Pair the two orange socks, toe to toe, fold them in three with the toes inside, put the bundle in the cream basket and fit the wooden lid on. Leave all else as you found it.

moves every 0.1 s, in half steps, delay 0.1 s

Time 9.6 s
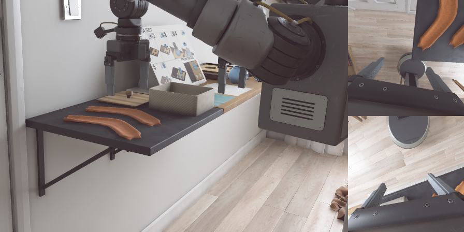C515 R547565573500600500439500421110e577479625 L473559522500600500561500579110e463481463

hold
R500494500 L500494500
R500480500e500482500 L500480500e500482500
R500464500e500464500 L500464500e500464500
R502458500e498456500 L502456500e498454500
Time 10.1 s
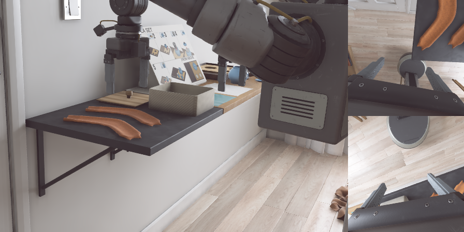C515 R547562573500600500439500421110e577478625 L473556522500600500561500579110e463480463

R502466500e498464500 L502466498e498462500
R500482500 L502482500
hold
hold
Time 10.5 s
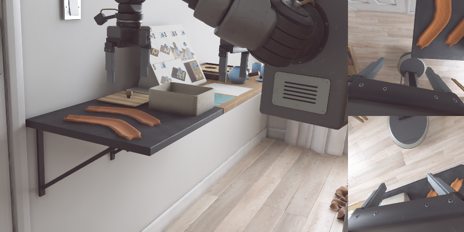C515 R547557573500600500439500421110e577471625 L474551522500600500561500579110e463473463

R500498500
hold
L500498500
B502500502
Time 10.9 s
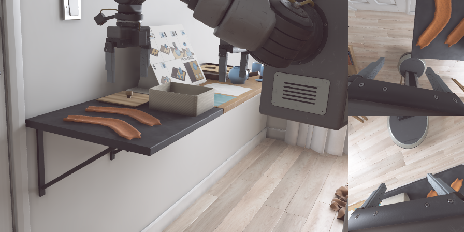C515 R547557573500600500439500421110e577471625 L474551522500600500561500579110e463473463

B512500512
B528501526
L494502499 B543502541
R486504503 B553502549
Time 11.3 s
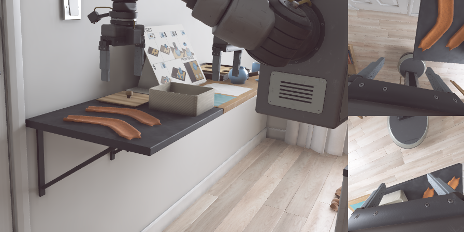C515 R539556574499600500443500418110e568471627 L468550520499600500557500582110e460473461

L490506500 B557503553
B556503553
B548502546
B536501532
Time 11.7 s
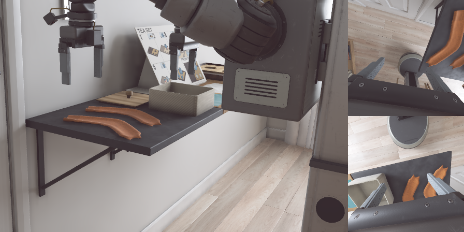C515 R506557577500600500456500410110e530471632 L444551512500600500544500590110e448473453

B520500518
hold
R510496500 L509494502
hold
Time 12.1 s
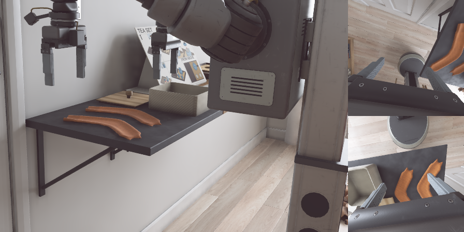C515 R497557577500600500460500408110e514471633 L438551509500600500540500592110e443473449

hold
hold
hold
hold
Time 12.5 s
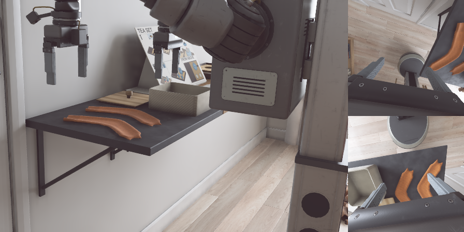C515 R497557577500600500460500408110e514471633 L438551509500600500540500592110e443473449

hold
hold
hold
R496502501500502500494 L501502504500504500492
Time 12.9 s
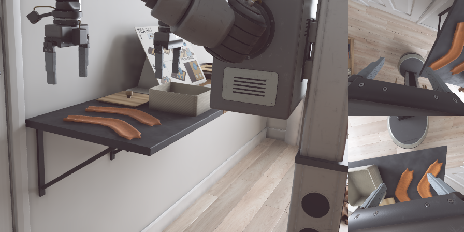C515 R498556576500600500460500408110e514471633 L439550509500600500540500592110e443473449

R482508510500510500500e502496502 L515510523500520500500e505486524
R464516524500522500484e506492501 L532520548500540500479e510470551
R444524538500532500500e506490501 L547528572500558500500e516460578
R434528544500538500474e500500502 L554534585500570500481e513476593
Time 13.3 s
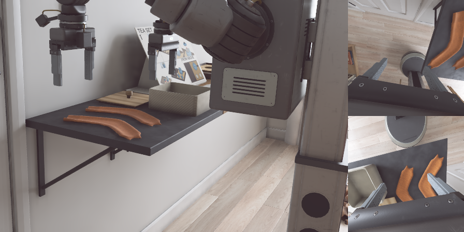C515 R493559579500600500451500413110e515471633 L442553515500600500556500583090e444470454

R426530546500540500500e493516504 L557538590500576500500e506496601
R425532544500542500484e487530505 L557540590500576500487e504512601
R425532544500542502500 L557538590502576500500e511514602
R429532543500542502491 L559538588502574500491e517516601
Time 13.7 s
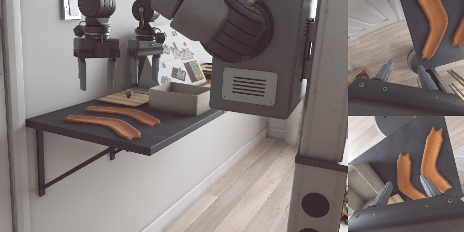C515 R478565588501600500429500430074e513473634 L453561533500600499589501545064e446468474

R427530544500542502500 L561538590502576500500e521520604
R429532543500542500490 L559538590500576500493e527520603
R427532544502540500500 L557538590500576500500e535520601
R427532544502540502491 L557538588500576500493e543520599
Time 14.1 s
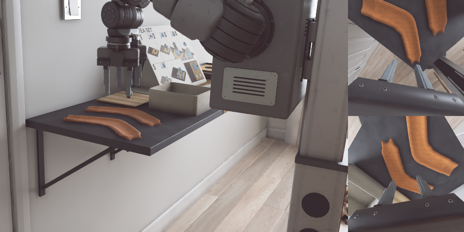C515 R464571597501600499412500453055e509480633 L465568551500600499600500494048e450471494

R427530542500542502500 L559538588502576500500e546522595
R427530544500542502490 L559536590502576500494e554522593
R429532543500542500500 L559538590502576500500e559524590
R429532541502540502494 L557538586500574500495e564524585
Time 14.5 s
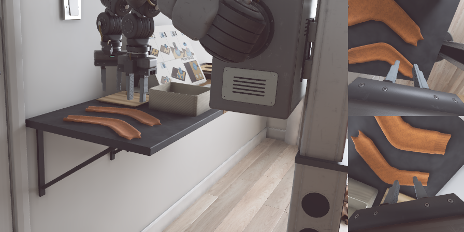C515 R449577606500600500402500479036e504487629 L477576569500600500583500445035e459476514

R436528536500536502500 L551534577502566500500
R448522527500528502500 L541526561502552500500
R468512515500518502500 L526514536502532502500e527520531
L511504514
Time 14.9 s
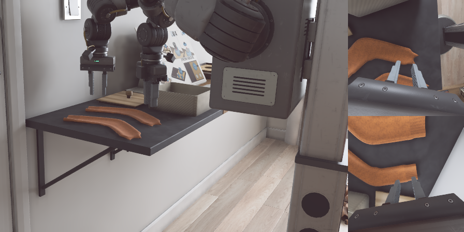C515 R438582613500600499400500502030e497495622 L486582583501600500553499415030e471480529

L500500502500502500500
R500500498500500500500
R500500500 L500500498500500500500
hold
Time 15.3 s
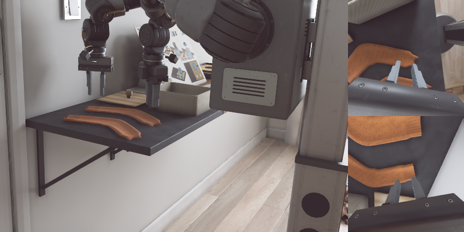C515 R437582613500600500400500503030e496496620 L487583584500600500551500414030e473482531

hold
hold
R497524496 L498524498e490524502
R495548495 L495546497e480548504
R495562495 L493560495e481558506
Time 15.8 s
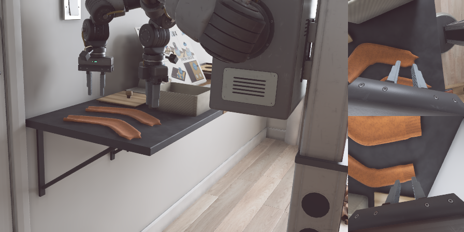C515 R437583613500600500400500503030e496496620 L487584583500600500551500414030e472483531

R493552495 L491552498e484550503
R497540496 L498542498e488546502
R502530498500500500492 L502530500500498500492e490538502
R504516501 L500518502
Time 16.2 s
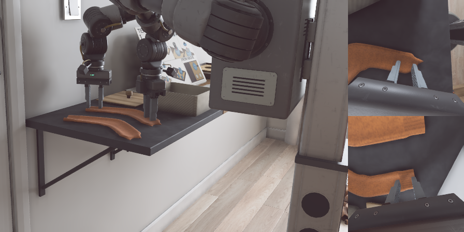C515 R436594612500600500400500503030e494504618 L485594583500600500551500414030e468494532

R508508500500500500490 L495506507500500500490
R514508499500500500490 L494504509500500500490
R514506499500500500490 L492504512
R510506500 L494502509500500500497
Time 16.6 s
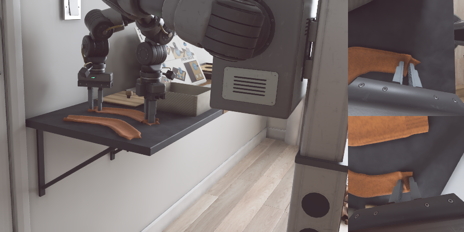C515 R437596612499600500400499503018e495504620 L485596584500600500551500414013e468497532

R506506501
hold
R502506502500500498495 L500504500500500500495
R502506502500500498495 L500504500500500500495
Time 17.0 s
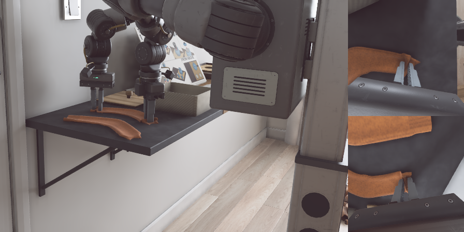C515 R438596612499600500400499503011e496504621 L484596585500600500551500414010e469497533

hold
hold
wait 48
R501484496 L497480495
R500460488 L493456487
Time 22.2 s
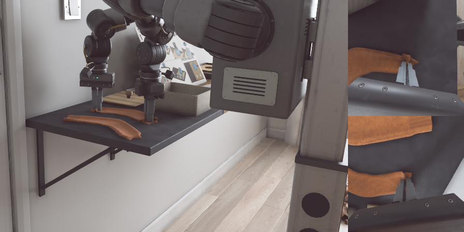C515 R438596612499600500400499503004e496504621 L484596585500600500551500414004e469497533

R495434475 L487434474
R492428459 L486430460
R485438438502502500500 L478440435500504500500
R478458421500506498500 L472458414500506500500
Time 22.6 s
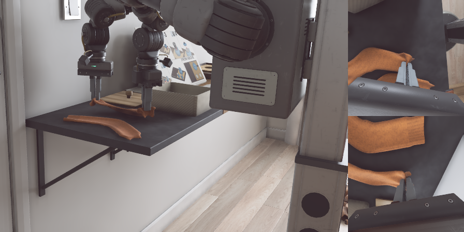C515 R437584606500600500400500503004e496497619 L482584579500600500551500414004e465489527

R472478412500508498500 L465478401500508500500e447464419
R471488410500510500500e476494421 L465486399500508500500
R478492421500508500500e481492428 L472490412498506498500
R483490438500506500500e486498442 L480492431498504498500
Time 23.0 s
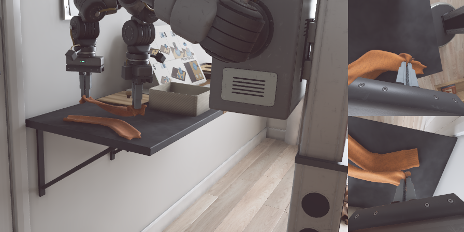C515 R432579589500600500400500509004e491494606 L475579560500600501546501411004e455481512

R491494465e491504465 L490496461
Re497502486 L495500485
hold
hold
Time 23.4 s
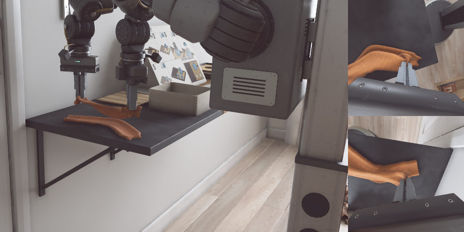C515 R430578582501600500401501511004e489494597 L473578553500600500545500411004e451479504

hold
hold
hold
hold
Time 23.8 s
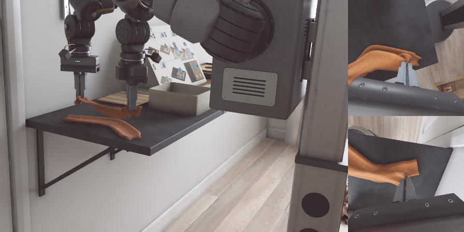C515 R430578583500600500401500511004e489494597 L473578553500600500545500411004e451479504

hold
R495520497 L499520494
R490538492 L496538489
R487554488 L492554483
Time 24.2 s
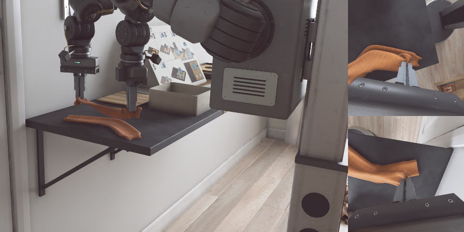C515 R430580582500600500401500511004e489495597 L473581553500600500546500411004e450480504

R487554488 L491554486
R490552490 L493552487
R494546491 L496544493
R497536495 L497536495
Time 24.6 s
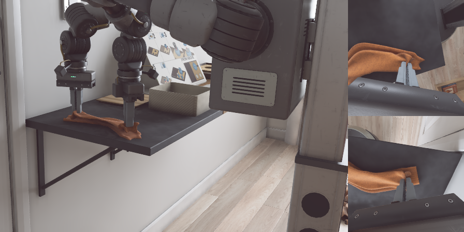C515 R427591580501600500401501511004e487503592 L471591550500600500545500411004e448488504

R497528495500500502510 L499528496500500500510
R499516496 L500516498
R500506500 L500506498
hold
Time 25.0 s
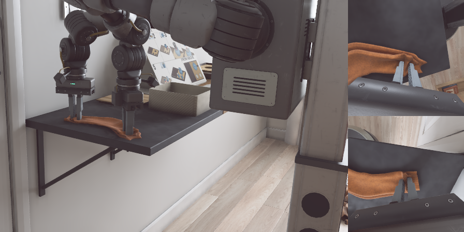C515 R427595579500600500401500511014e486507591 L471596549500600500546500411013e446493504

hold
R500504500
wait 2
R492506502500500498506 L502502491500500500507
R482504504500500498526 L507502484500500500527
R476504503 L510500480
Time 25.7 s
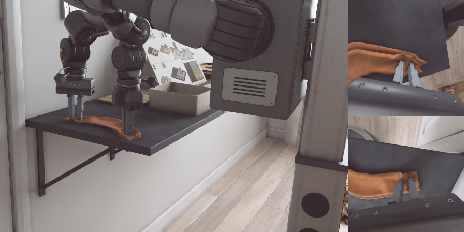C515 R427595579500600500401500511014e486508589 L471596549500600500546500411014e446493504

R478500502 L508496480500500500528
R486480501 L509480482502500502500
R495456503500500502504 L507460484505500503504e500462480
R510434520498500498500 L507448486507500505500e503450477
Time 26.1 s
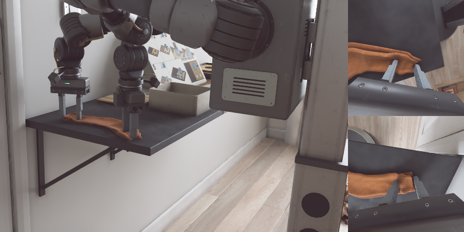C515 R423594580501600500401501511040e486511582 L473594545500600501545501411044e445492501

R528430535495500495504 L508448488
R538450545494500493500 L507468493502500502500
R535472542494500493500 L502486498
R522492528
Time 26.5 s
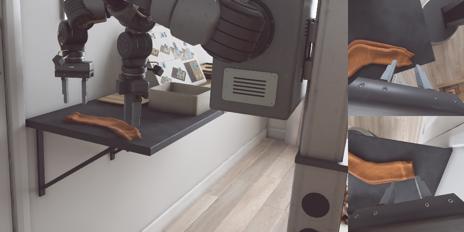C515 R427582585503600498401503511048e487500591 L474585543498600504545505411048e446483497

hold
hold
hold
hold
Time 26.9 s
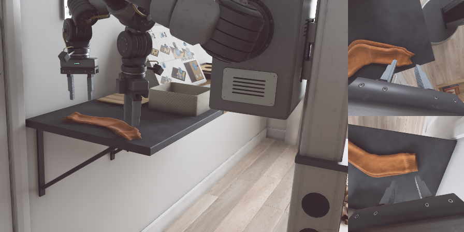C515 R429581589505600496401505511048e488498596 L474585543498600504545505411048e446483497

R515500521 L504520499500502500500
R527500543498502500500 L506538499
R542500565e528488598 L506546499500502500500
R551500577 L504538501500502500500
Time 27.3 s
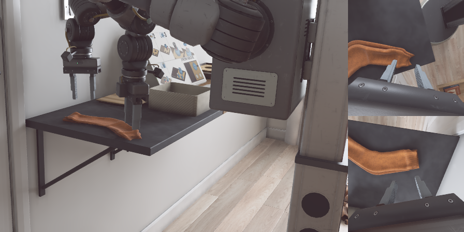C515 R432581592505600496401505511048e490496602 L475588542498600504545505411048e445486498

R556500582498500500500 L502530500
R556498582498502500500 L500526500500500500491
R555498581496502499500 L497516505
R553498579 L496506511500500500478
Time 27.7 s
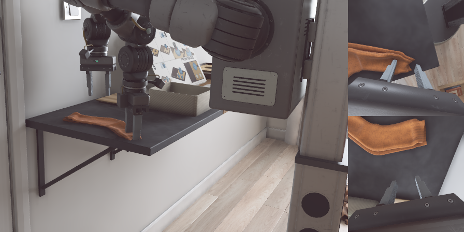C515 R442581608504600494401505512048e498494623 L475595542498600504544505410048e444492500

R547500570 L495500513
R538500556498500500500 L493500514500500500490
R521500530 L493502514500500500490
L492502512500500500495
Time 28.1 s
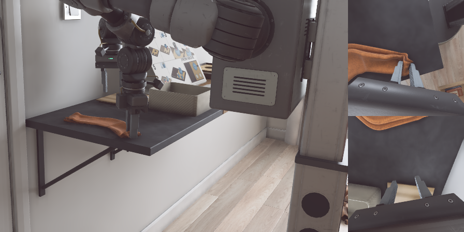C515 R451581622504600493401505512048e507493636 L474596545498600504544505410017e445493501

hold
L497502505
R500500500
L500502500500500500494
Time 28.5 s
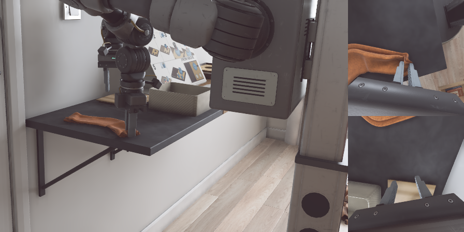C515 R452581623504600492401505512048e508493637 L473596546498600504544505410012e445493502

L500502500500500500494
hold
hold
hold
L500502498500500500490
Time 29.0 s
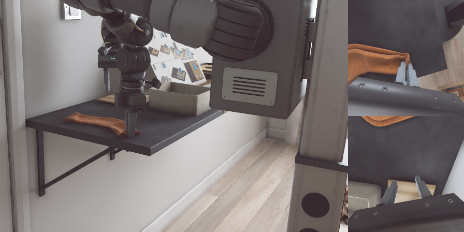C515 R452581623504600492401505512048e508493637 L473596547498600505544505410005e445493502

hold
hold
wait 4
L496484511500498500500
L488466523500494500500
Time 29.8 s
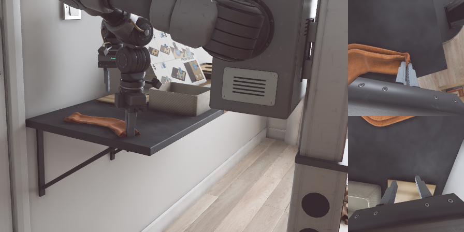C515 R452581623504600492401505512048e508493637 L473596547498600505544505410005e445493502

L481452537498488498500
L478452541498484498500
L471458547498480498500e518472517
L468466552498476498500e519480523
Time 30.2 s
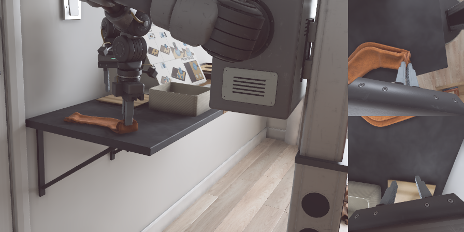C515 R452581623504600492401505512048e508493637 L470588553498600504550504413004e447488503

L459480551498472498500e518494527
L455494550498470498500e514508528
L454506542498472498500
L459512537498474498500
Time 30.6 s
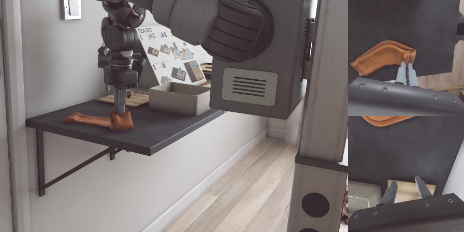C515 R452581623504600492401505512048e508493637 L462583563499600502564502424004e451486508

L465520530500480500500
L472526524500484500500
L477532519500488500500
L480530514500488500511
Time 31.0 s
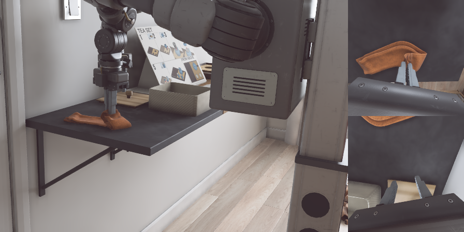C515 R452581623504600492401505512048e508493637 L455587569500600500575500434004e452491513

L487520509
hold
hold
hold
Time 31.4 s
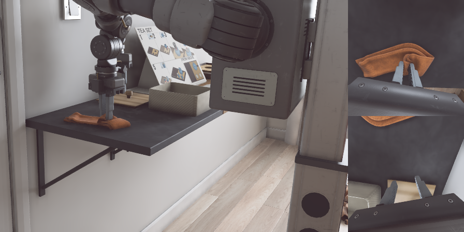C515 R452581624504600492401505512048e508493637 L452591571500600500578500438015e453495515

L502500500500500500497
L500500500
hold
hold
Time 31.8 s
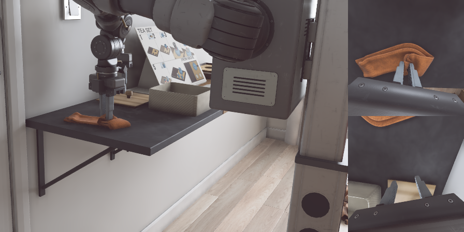C515 R452581623504600492401505512048e508493637 L452591571500600500578500438012e453495515

hold
hold
L500500500500500500503
hold
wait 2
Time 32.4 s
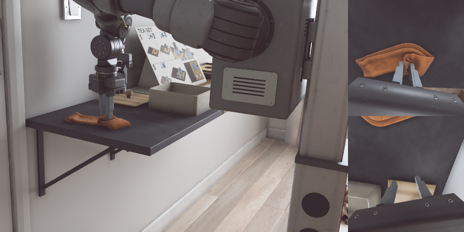C515 R452581623504600492401505512048e508493637 L452591571500600500578500438015e453495515

L502500500500500500497
L496498503500500500520
L486494511
L473492520
L467494527
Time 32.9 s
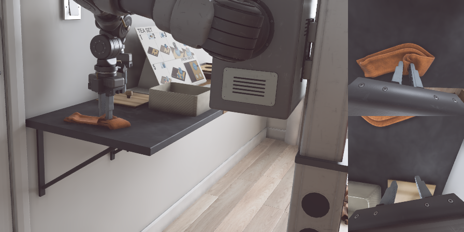C515 R452581623504600492401505512048e508493637 L451591572500600500578500438024e453495516

L463494530
L461492530
L464480526
L472464512
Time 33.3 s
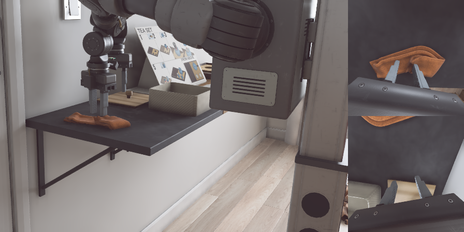C515 R452581624504600492401505512048e508493637 L444589578500600500578500438035e457496521

L480442492500496500500
L485424466500492498500
R491500484 L486416444503480493500e468434435
R473502457 L489422427503462487500
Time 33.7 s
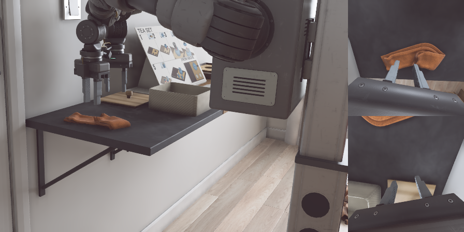C515 R452581624504600492401505512048e508493637 L440579577501600500580499440035e457491520

R453506428 L491432414505448483500
R438508409 L491442406504442481500
R432508400 L490456400506442480500
R432508400 L491470398509444482500
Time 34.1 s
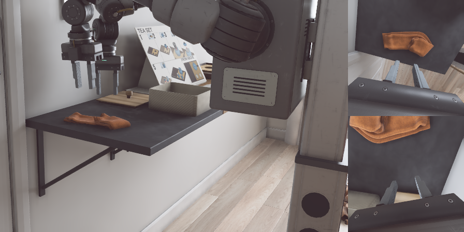C515 R444582612504600492401505512048e500495627 L438565561510599505594493467035e447482499

R434508399 L491482396510442482500e455514348
R434510397500500500500 L488492394511442483500
R437510403 L488498402509448486500
R444508416e472540363 L491500418510458488500
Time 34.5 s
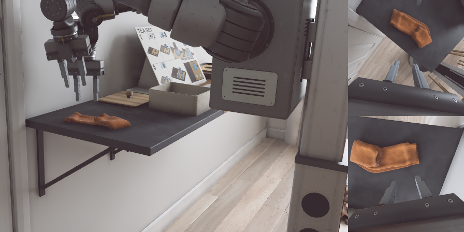C515 R431584592505600492401506512048e489500602 L436561541517597517598482504035e438484470

R459502441e489526406 L495498446506472491500
R480500473 L499500476
L502500498500496498500
hold
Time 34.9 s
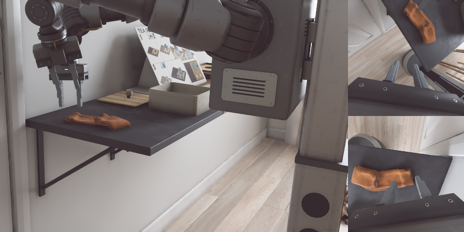C515 R423585578505600493401506512048e486506581 L434561529518595525594476524035e437488452

hold
R502520500506500501500
R506538501510500500500
R507546503512500498500
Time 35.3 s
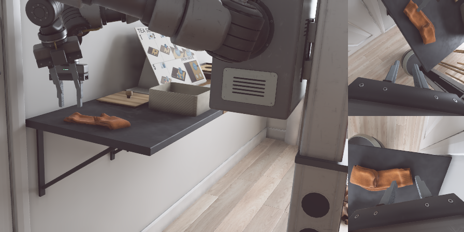C515 R423586579504600493401505512048e486506582 L434561529518595525594475524035e437488452

R505538505508500498500
R502532502
R502526502502500500491
R506516501
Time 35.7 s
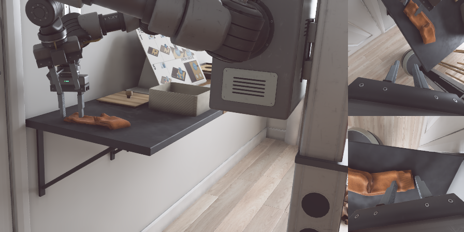C515 R424594580506600499401506512048e486512579 L434561529518595525594476524035e437488452

R512506500500500500478
R516504499
R514504499500500502490
R516504497500500500490
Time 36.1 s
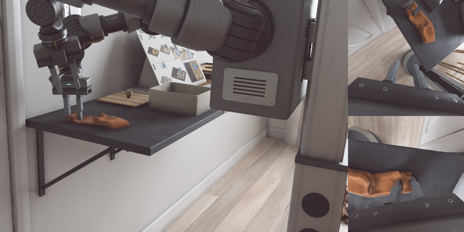C515 R426595580506600499401506512026e486511582 L434561529518595525594476524035e437488452

R514504497500500500492
R512504498500500500492
hold
hold
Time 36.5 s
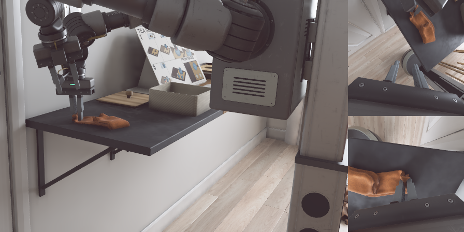C515 R429595579505600500401505513007e486508586 L434561529518595525594476524035e437488452

hold
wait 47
R516488499500504500500
R530468496500508500500
R544452495500516502500e515452574
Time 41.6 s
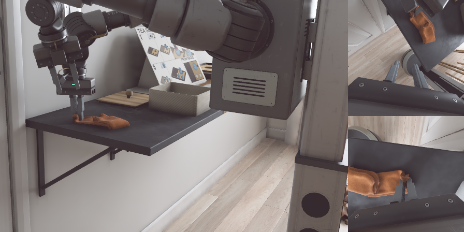C515 R430595579505600500401505513007e486507588 L434561529518595525594476524035e437488452

R550450494500522502500
R557458488500530502500e523458573
R560470484500536502500e523464563
R560486475500538502500e518478547
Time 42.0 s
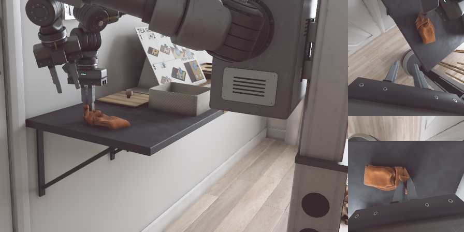C515 R439586578503600500404503528007e490497603 L434561529518595525594476524035e437488452

R556496472500538502500e515480534
R547508472500534502500
R540514475500530502500
R530520479500524502500
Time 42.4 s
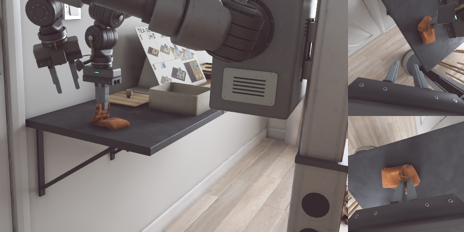C515 R450585573501600500414501551007e493494610 L434561529518595525594475524035e437488452

R523520485500518500508
R514514491500512500500
R505506495
hold
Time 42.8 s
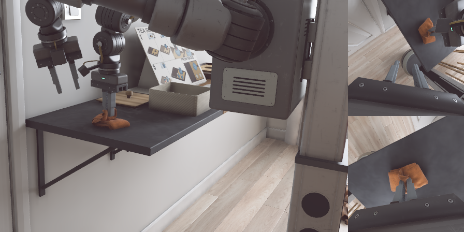C515 R455588569500600500421500562009e493497612 L434561529518595525594475524035e437488452

hold
hold
R511496494500500500521
R521492485
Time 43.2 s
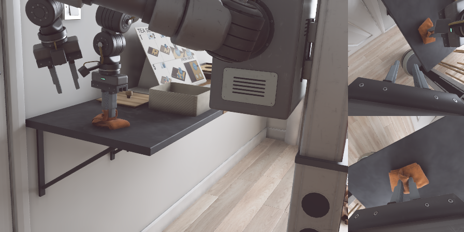C515 R455588569500600500422500562015e492497612 L434561529518595525594476524035e437488452

R532492475
R537494470e500482492
R538492468e502470487
R537484470e502470487
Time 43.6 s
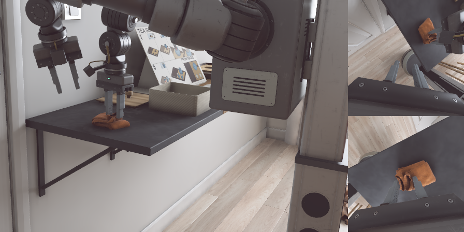C515 R460587565500600500422500562036e493495611 L434561529518595525594476524035e437488452

R527468480e505470495
R507452494500504500512
R490450510500522500500
R479460517500544498531
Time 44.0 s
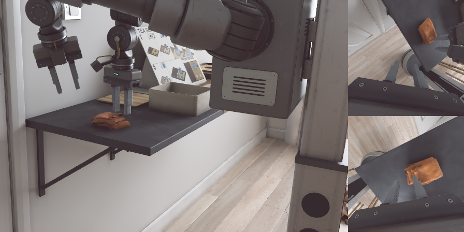C515 R465582561500600500422500563036e494489610 L434561529518595525594475524035e437488452

R477478519500566498500e508476500
R479492517500578500521e504488499
R482500514500584500500e500502502
R484504511500586500511e497514505
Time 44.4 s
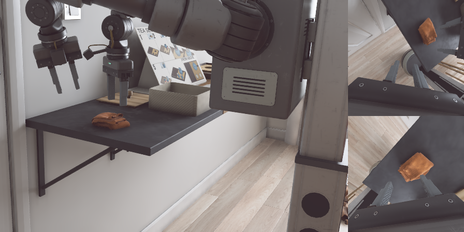C515 R461576564500600500453500588080e495485610 L434561529518595525594476524035e437488452

R484504513500586500500e498508502
R484504513502586500512e498506500
R484502513500586500500e498508502
R486502511500584500506e500498498
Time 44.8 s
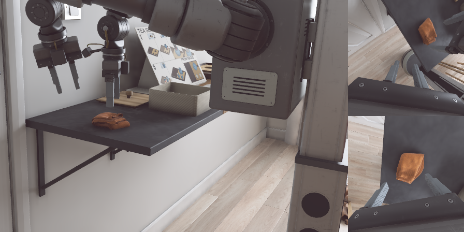C515 R458577567500600500510500599104e495487611 L434561529518595525594476524035e437488452

R488502511500574502500e502494500
R489502508502558502500
R493502506500534500500
hold
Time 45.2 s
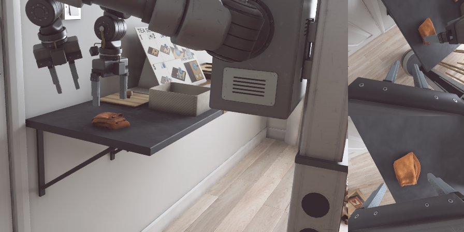C515 R455577569500600500558500582110e495487611 L434561529518595525594476524035e437488452

R500500502500502500500
hold
hold
R501514504
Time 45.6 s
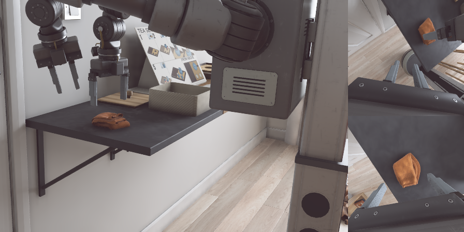C515 R455578569500600500562500578110e495487611 L434561529518595525594476524035e437488452

R502532510
R503546514
R502550510
R501548506
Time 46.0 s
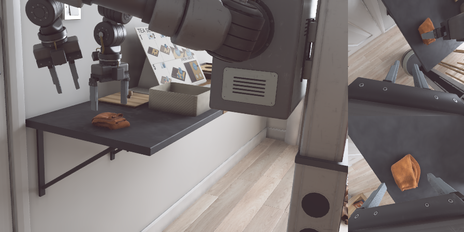C515 R455583571500600500562500578110e494491612 L434561529518595525594476524035e437488452

R502546502
R502542500
R500538498
R500526500
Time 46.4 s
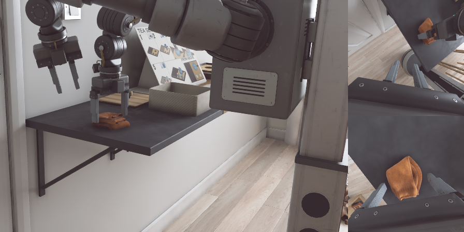C515 R455592572500600500562500578110e493497613 L434561529518595525594476524035e437488452

R500516500
hold
hold
hold
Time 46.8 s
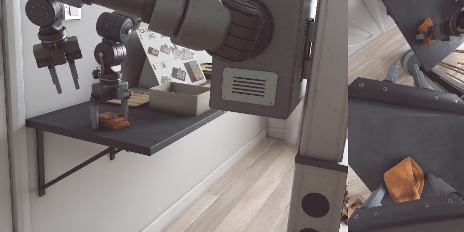C515 R455596571500600500562500578110e492500612 L434561529518595525594476524035e437488452

R500500500500500500460
R500500500500500500460
R500500500500500500460
hold
R502500500500500500460
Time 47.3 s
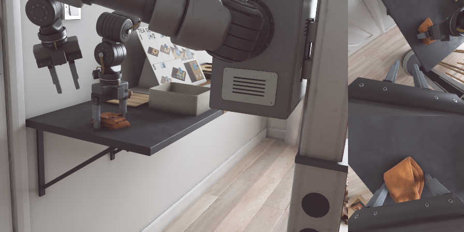C515 R455596571500600500562500578087e492500612 L434561529518595525594476524035e437488452

R502500500500500500460
R500500500500500500490
R500500502500500500490
R500500500500500500490
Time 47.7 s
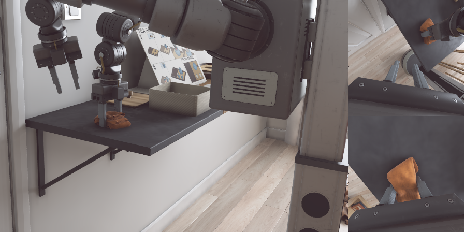C515 R455596571500600500562500578042e492500612 L434561529518595525594476524035e437488452

R500500500500500500490
hold
R500500500500500500497
hold
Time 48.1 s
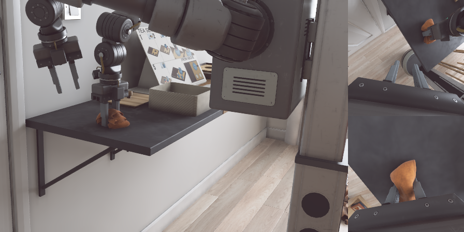C515 R455596571500600500562500578028e492500612 L434561529518595525594476524035e437488452

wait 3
R505472503
R507442507500498500500
R508414511e519432514
R511408512500496500500
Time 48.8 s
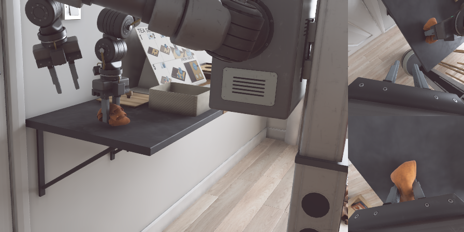C515 R456591572500600500562500579028e493497614 L434561529518595525594475524035e437488452

R514404518500496500500
R521412524500496498500
R536424544500494498500e545432540
R552446565500494500500e556436556
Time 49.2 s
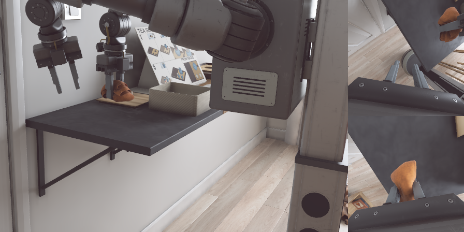C515 R458573575500600500560500580028e499483617 L434561529518595525594475524035e437488452

R566470582500494500500e564456575
R572490591500494500500e566482584
R575502595500494498500e571496588
R572504593500492498500e574500583
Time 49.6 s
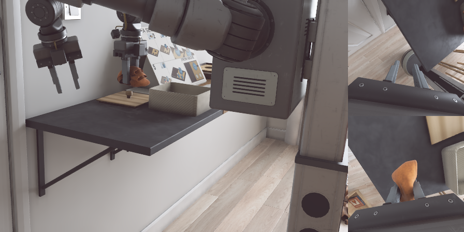C515 R470565590499600500556500583028e511474631 L434561529518595525594475524035e437488452

R572504593500492498500e580500580
R574504593500494500500
R574504591500494500500
R574502591502494500500
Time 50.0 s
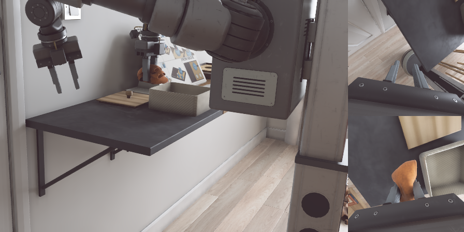C515 R484566608500600500552500585028e527474648 L434561529518595525594475524035e437488452

R572502591502494498500
R572502591502494498500e597512554
R566504584500494500500e595514546
R555502570500494500500
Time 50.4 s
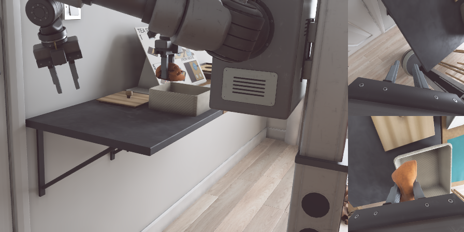C515 R499567627500600500548500587028e546477660 L434561529518595525594475524035e437488452

R535502540
R513500516
hold
hold
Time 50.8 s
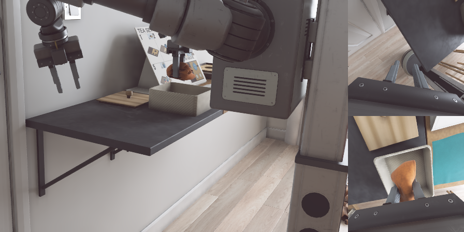C515 R507567637500600500546500589028e557479665 L434561529518595525594476524035e437488452

R500500498
hold
hold
hold
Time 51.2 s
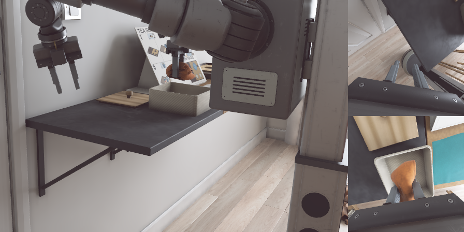C515 R506567636500600500546500589028e556479665 L434561529518595525594476524035e437488452

R511514494
R524532487
R526552488
R519566492
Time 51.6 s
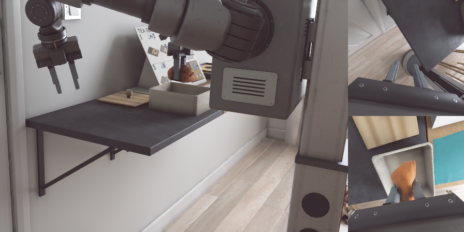C515 R508570635500600500546500589028e557481666 L434561529518595525594475524035e437488452

R507576496
R502576500e478538504
R500562500e482532504
R500546500
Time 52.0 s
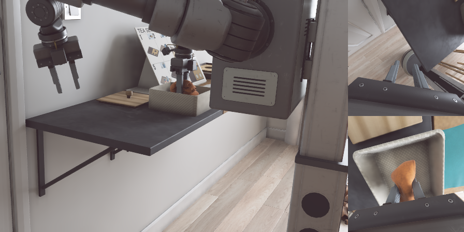C515 R511585634501600500546500589028e554489668 L434561529518595525594476524035e437488452

R502534500
R500528500500500502540e499528506
R500516500500500500540
R500506500500500500540
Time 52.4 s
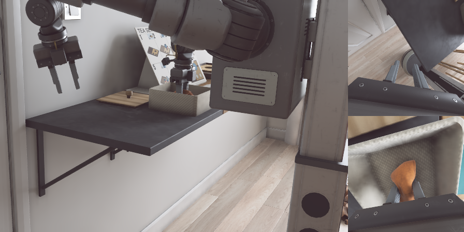C515 R511592634500600500546500589028e552495668 L434561529518595525594476524035e437488452

R500500498500500500540
R500500498500500500540
R500500500500500500532
hold
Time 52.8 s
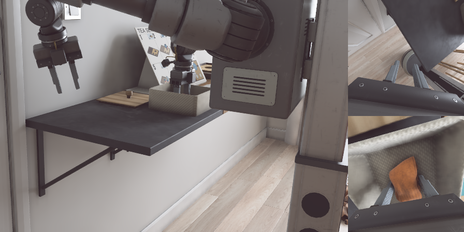C515 R511593634500600500546500589072e552496668 L434561529518595525594476524035e437488452

hold
hold
hold
R500476498
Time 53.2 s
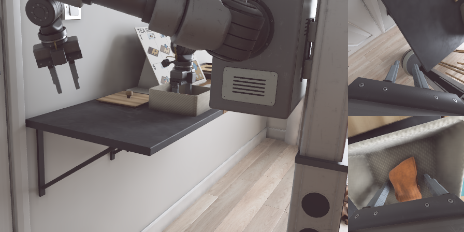C515 R511593634500600500546500589090e552496669 L434561529518595525594476524035e437488452

R500452500500500500495
R498428500
R494420501500500500478
R479412506
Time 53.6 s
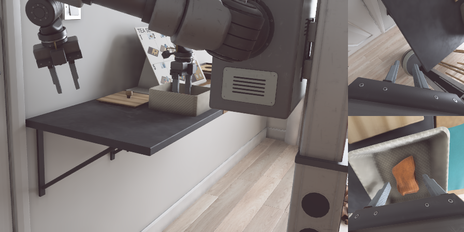C515 R510583634500600500546500589078e554491668 L434561529518595525594476524035e437488452

R462416514500500500489e496446480
R433442524e471458477
R413478532500500498493e446480474
R399502535
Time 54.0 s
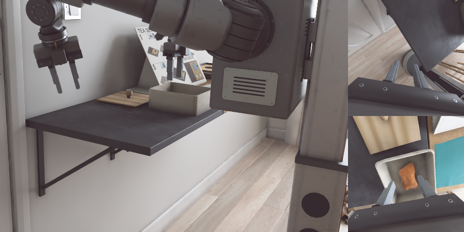C515 R501569638500600500546500589054e554482665 L434561529518595525594476524035e437488452

R395510538500500500497
R397516537
R401526537
R403536536
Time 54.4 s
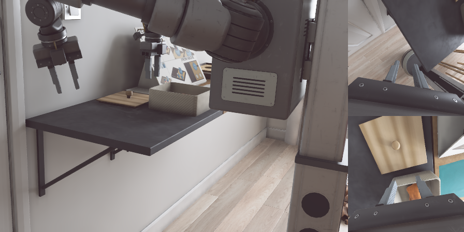C515 R481571645501600499546501589050e539483660 L434561529518595525594476524035e437488452

R409544533
R422542528
R439534523
R466520513502500502500
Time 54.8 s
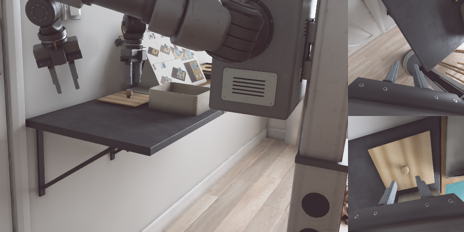C515 R464579651501600499546501589050e524489652 L434561529518595525594476524035e437488452

hold
R500500500
hold
hold
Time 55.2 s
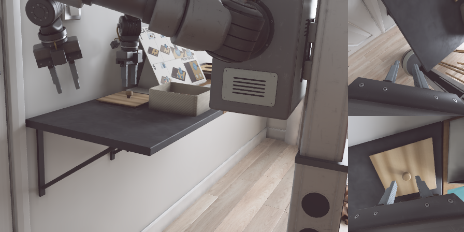C515 R461581652500600500546500589050e520491649 L434561529518595525594476524035e437488452

R498518502
R496536503e491516498
R498544502
R500538502
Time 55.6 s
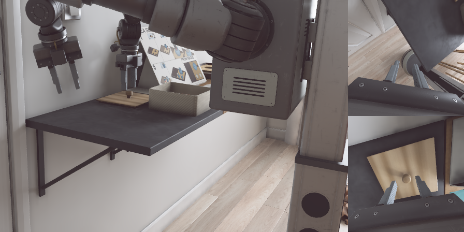C515 R461585652500600500546500589050e519493649 L434561529518595525594476524035e437488452

R500534502
R500530502
R500520500
hold
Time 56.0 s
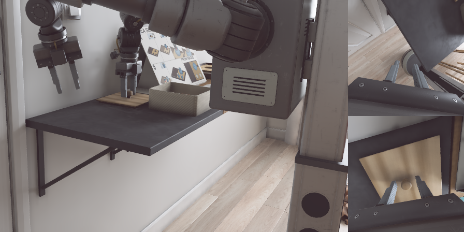C515 R461592653500600500546500589050e518497649 L434561529518595525594476524035e437488452

hold
R502500500500500500460
R502500500
hold
hold
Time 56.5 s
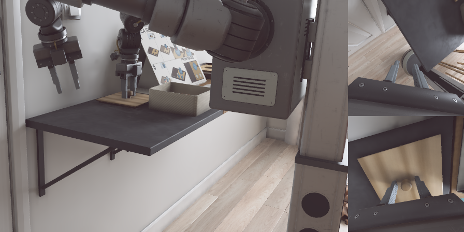C515 R461592653500600500546500589039e518498649 L434561529518595525594476524035e437488452

hold
hold
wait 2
R500480500
R502460498
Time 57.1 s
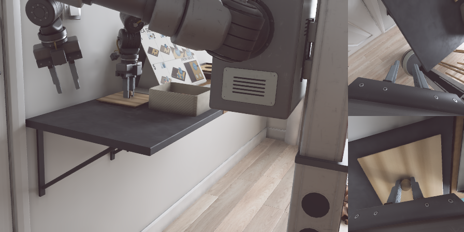C515 R461592653500600500546500589025e518498649 L434561529518595525594476524035e437488452

R506434491
R515420483
R524416477
R531418473500496500500
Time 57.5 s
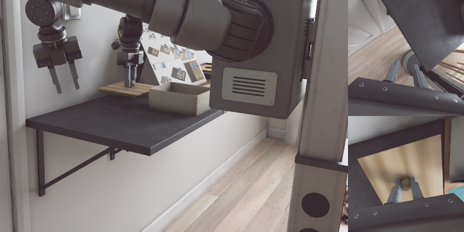C515 R462579651500600500546500589025e520491650 L434561529518595525594475524035e437488452

R539438472500476500500
R543460471500454498500
R549480470500438498500
R552488467500434498500
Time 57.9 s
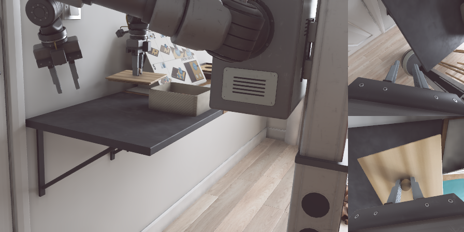C515 R470569645500600500527500596025e528482652 L434561529518595525594475524035e437488452

R557492468498434498500
R559492469498436500500
R562496473498434500500
R564498475500434500500
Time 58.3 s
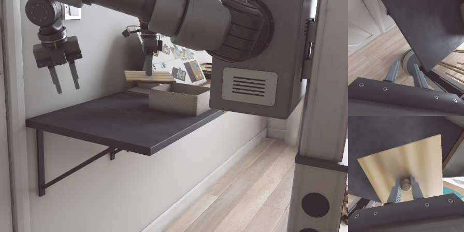C515 R481567639500600500482500598025e536478656 L434561529518595525594475524035e437488452

R571500479500434498500
R578500484500434498500
R582502489500434498500
R582504493500436500500
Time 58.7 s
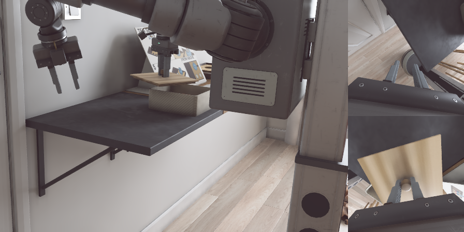C515 R496568635500600500440500580025e545477660 L434561529518595525594475524035e437488452

R571506496498442500500e555502519
R559508498498450498500
R536514499500468498500
R522520498
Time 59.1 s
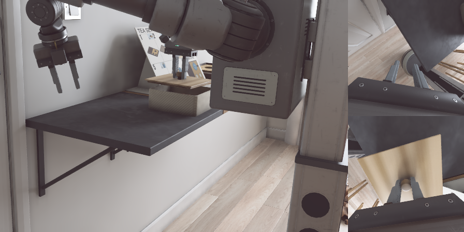C515 R509569634500600500414500552025e556478665 L434561529518595525594476524035e437488452

hold
R502504500
hold
hold
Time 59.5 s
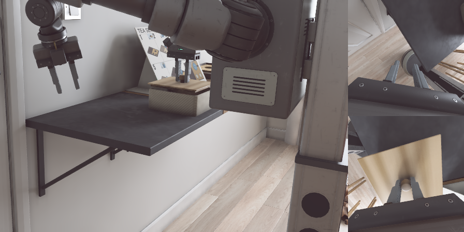C515 R511572634500600500413500549025e558480666 L434561529518595525594475524035e437488452

R502504498
R504510497
R504514497
R502512500
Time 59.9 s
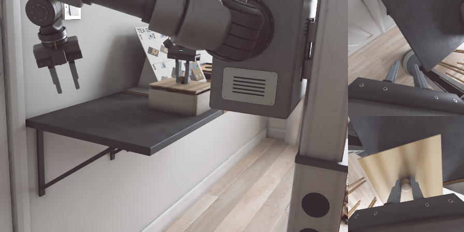C515 R511573634500600500413500550025e557480666 L434561529518595525594476524035e437488452

R500512500
R500510500
R500506500
hold
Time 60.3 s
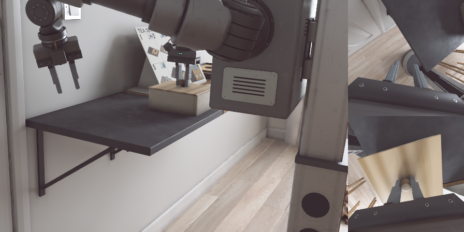C515 R511576634500600500413500550025e557482666 L434561529518595525594476524035e437488452

hold
R500502500500500500525
hold
hold
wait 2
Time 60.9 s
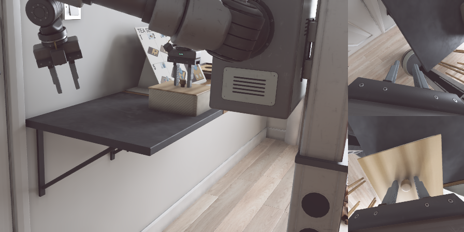C515 R511576634500600500413500550049e556482666 L434561529518595525594476524035e437488452

hold
R502490500
R502472500
R500452500
R498440500
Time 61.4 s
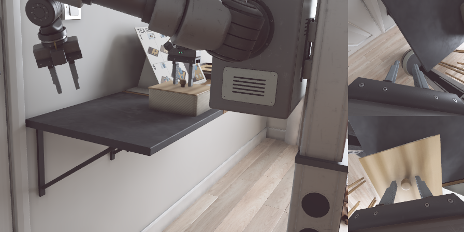C515 R511574634500600500413500550050e557481666 L434561529518595525594476524035e437488452

R496430501e518456486
R492422502e519450482
R490422502
R493434504
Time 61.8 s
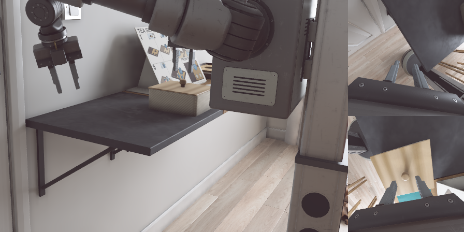C515 R510560634500600500413500549050e561473664 L434561529518595525594476524035e437488452

R495456503
hold
hold
hold
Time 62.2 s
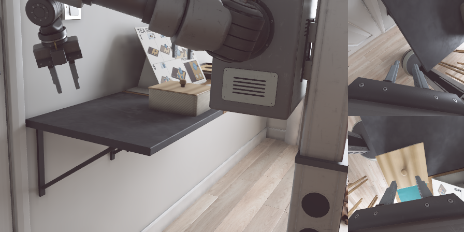C515 R509551635500600500413500550050e563468662 L434561529518595525594476524035e437488452

hold
hold
hold
hold
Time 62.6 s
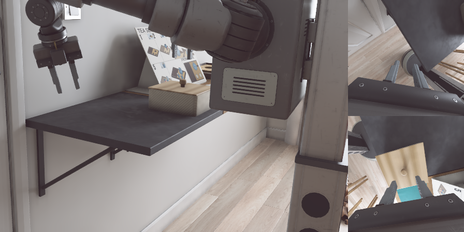C515 R509551635500600500413500550050e563468662 L434561529518595525594476524035e437488452

hold
hold
hold
hold
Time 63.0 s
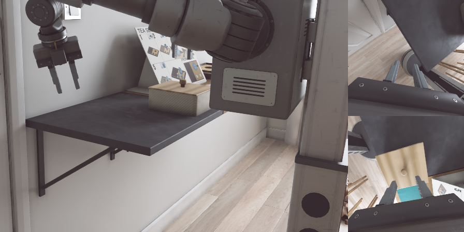C515 R509551635500600500413500550050e563468662 L434561529518595525594476524035e437488452

done
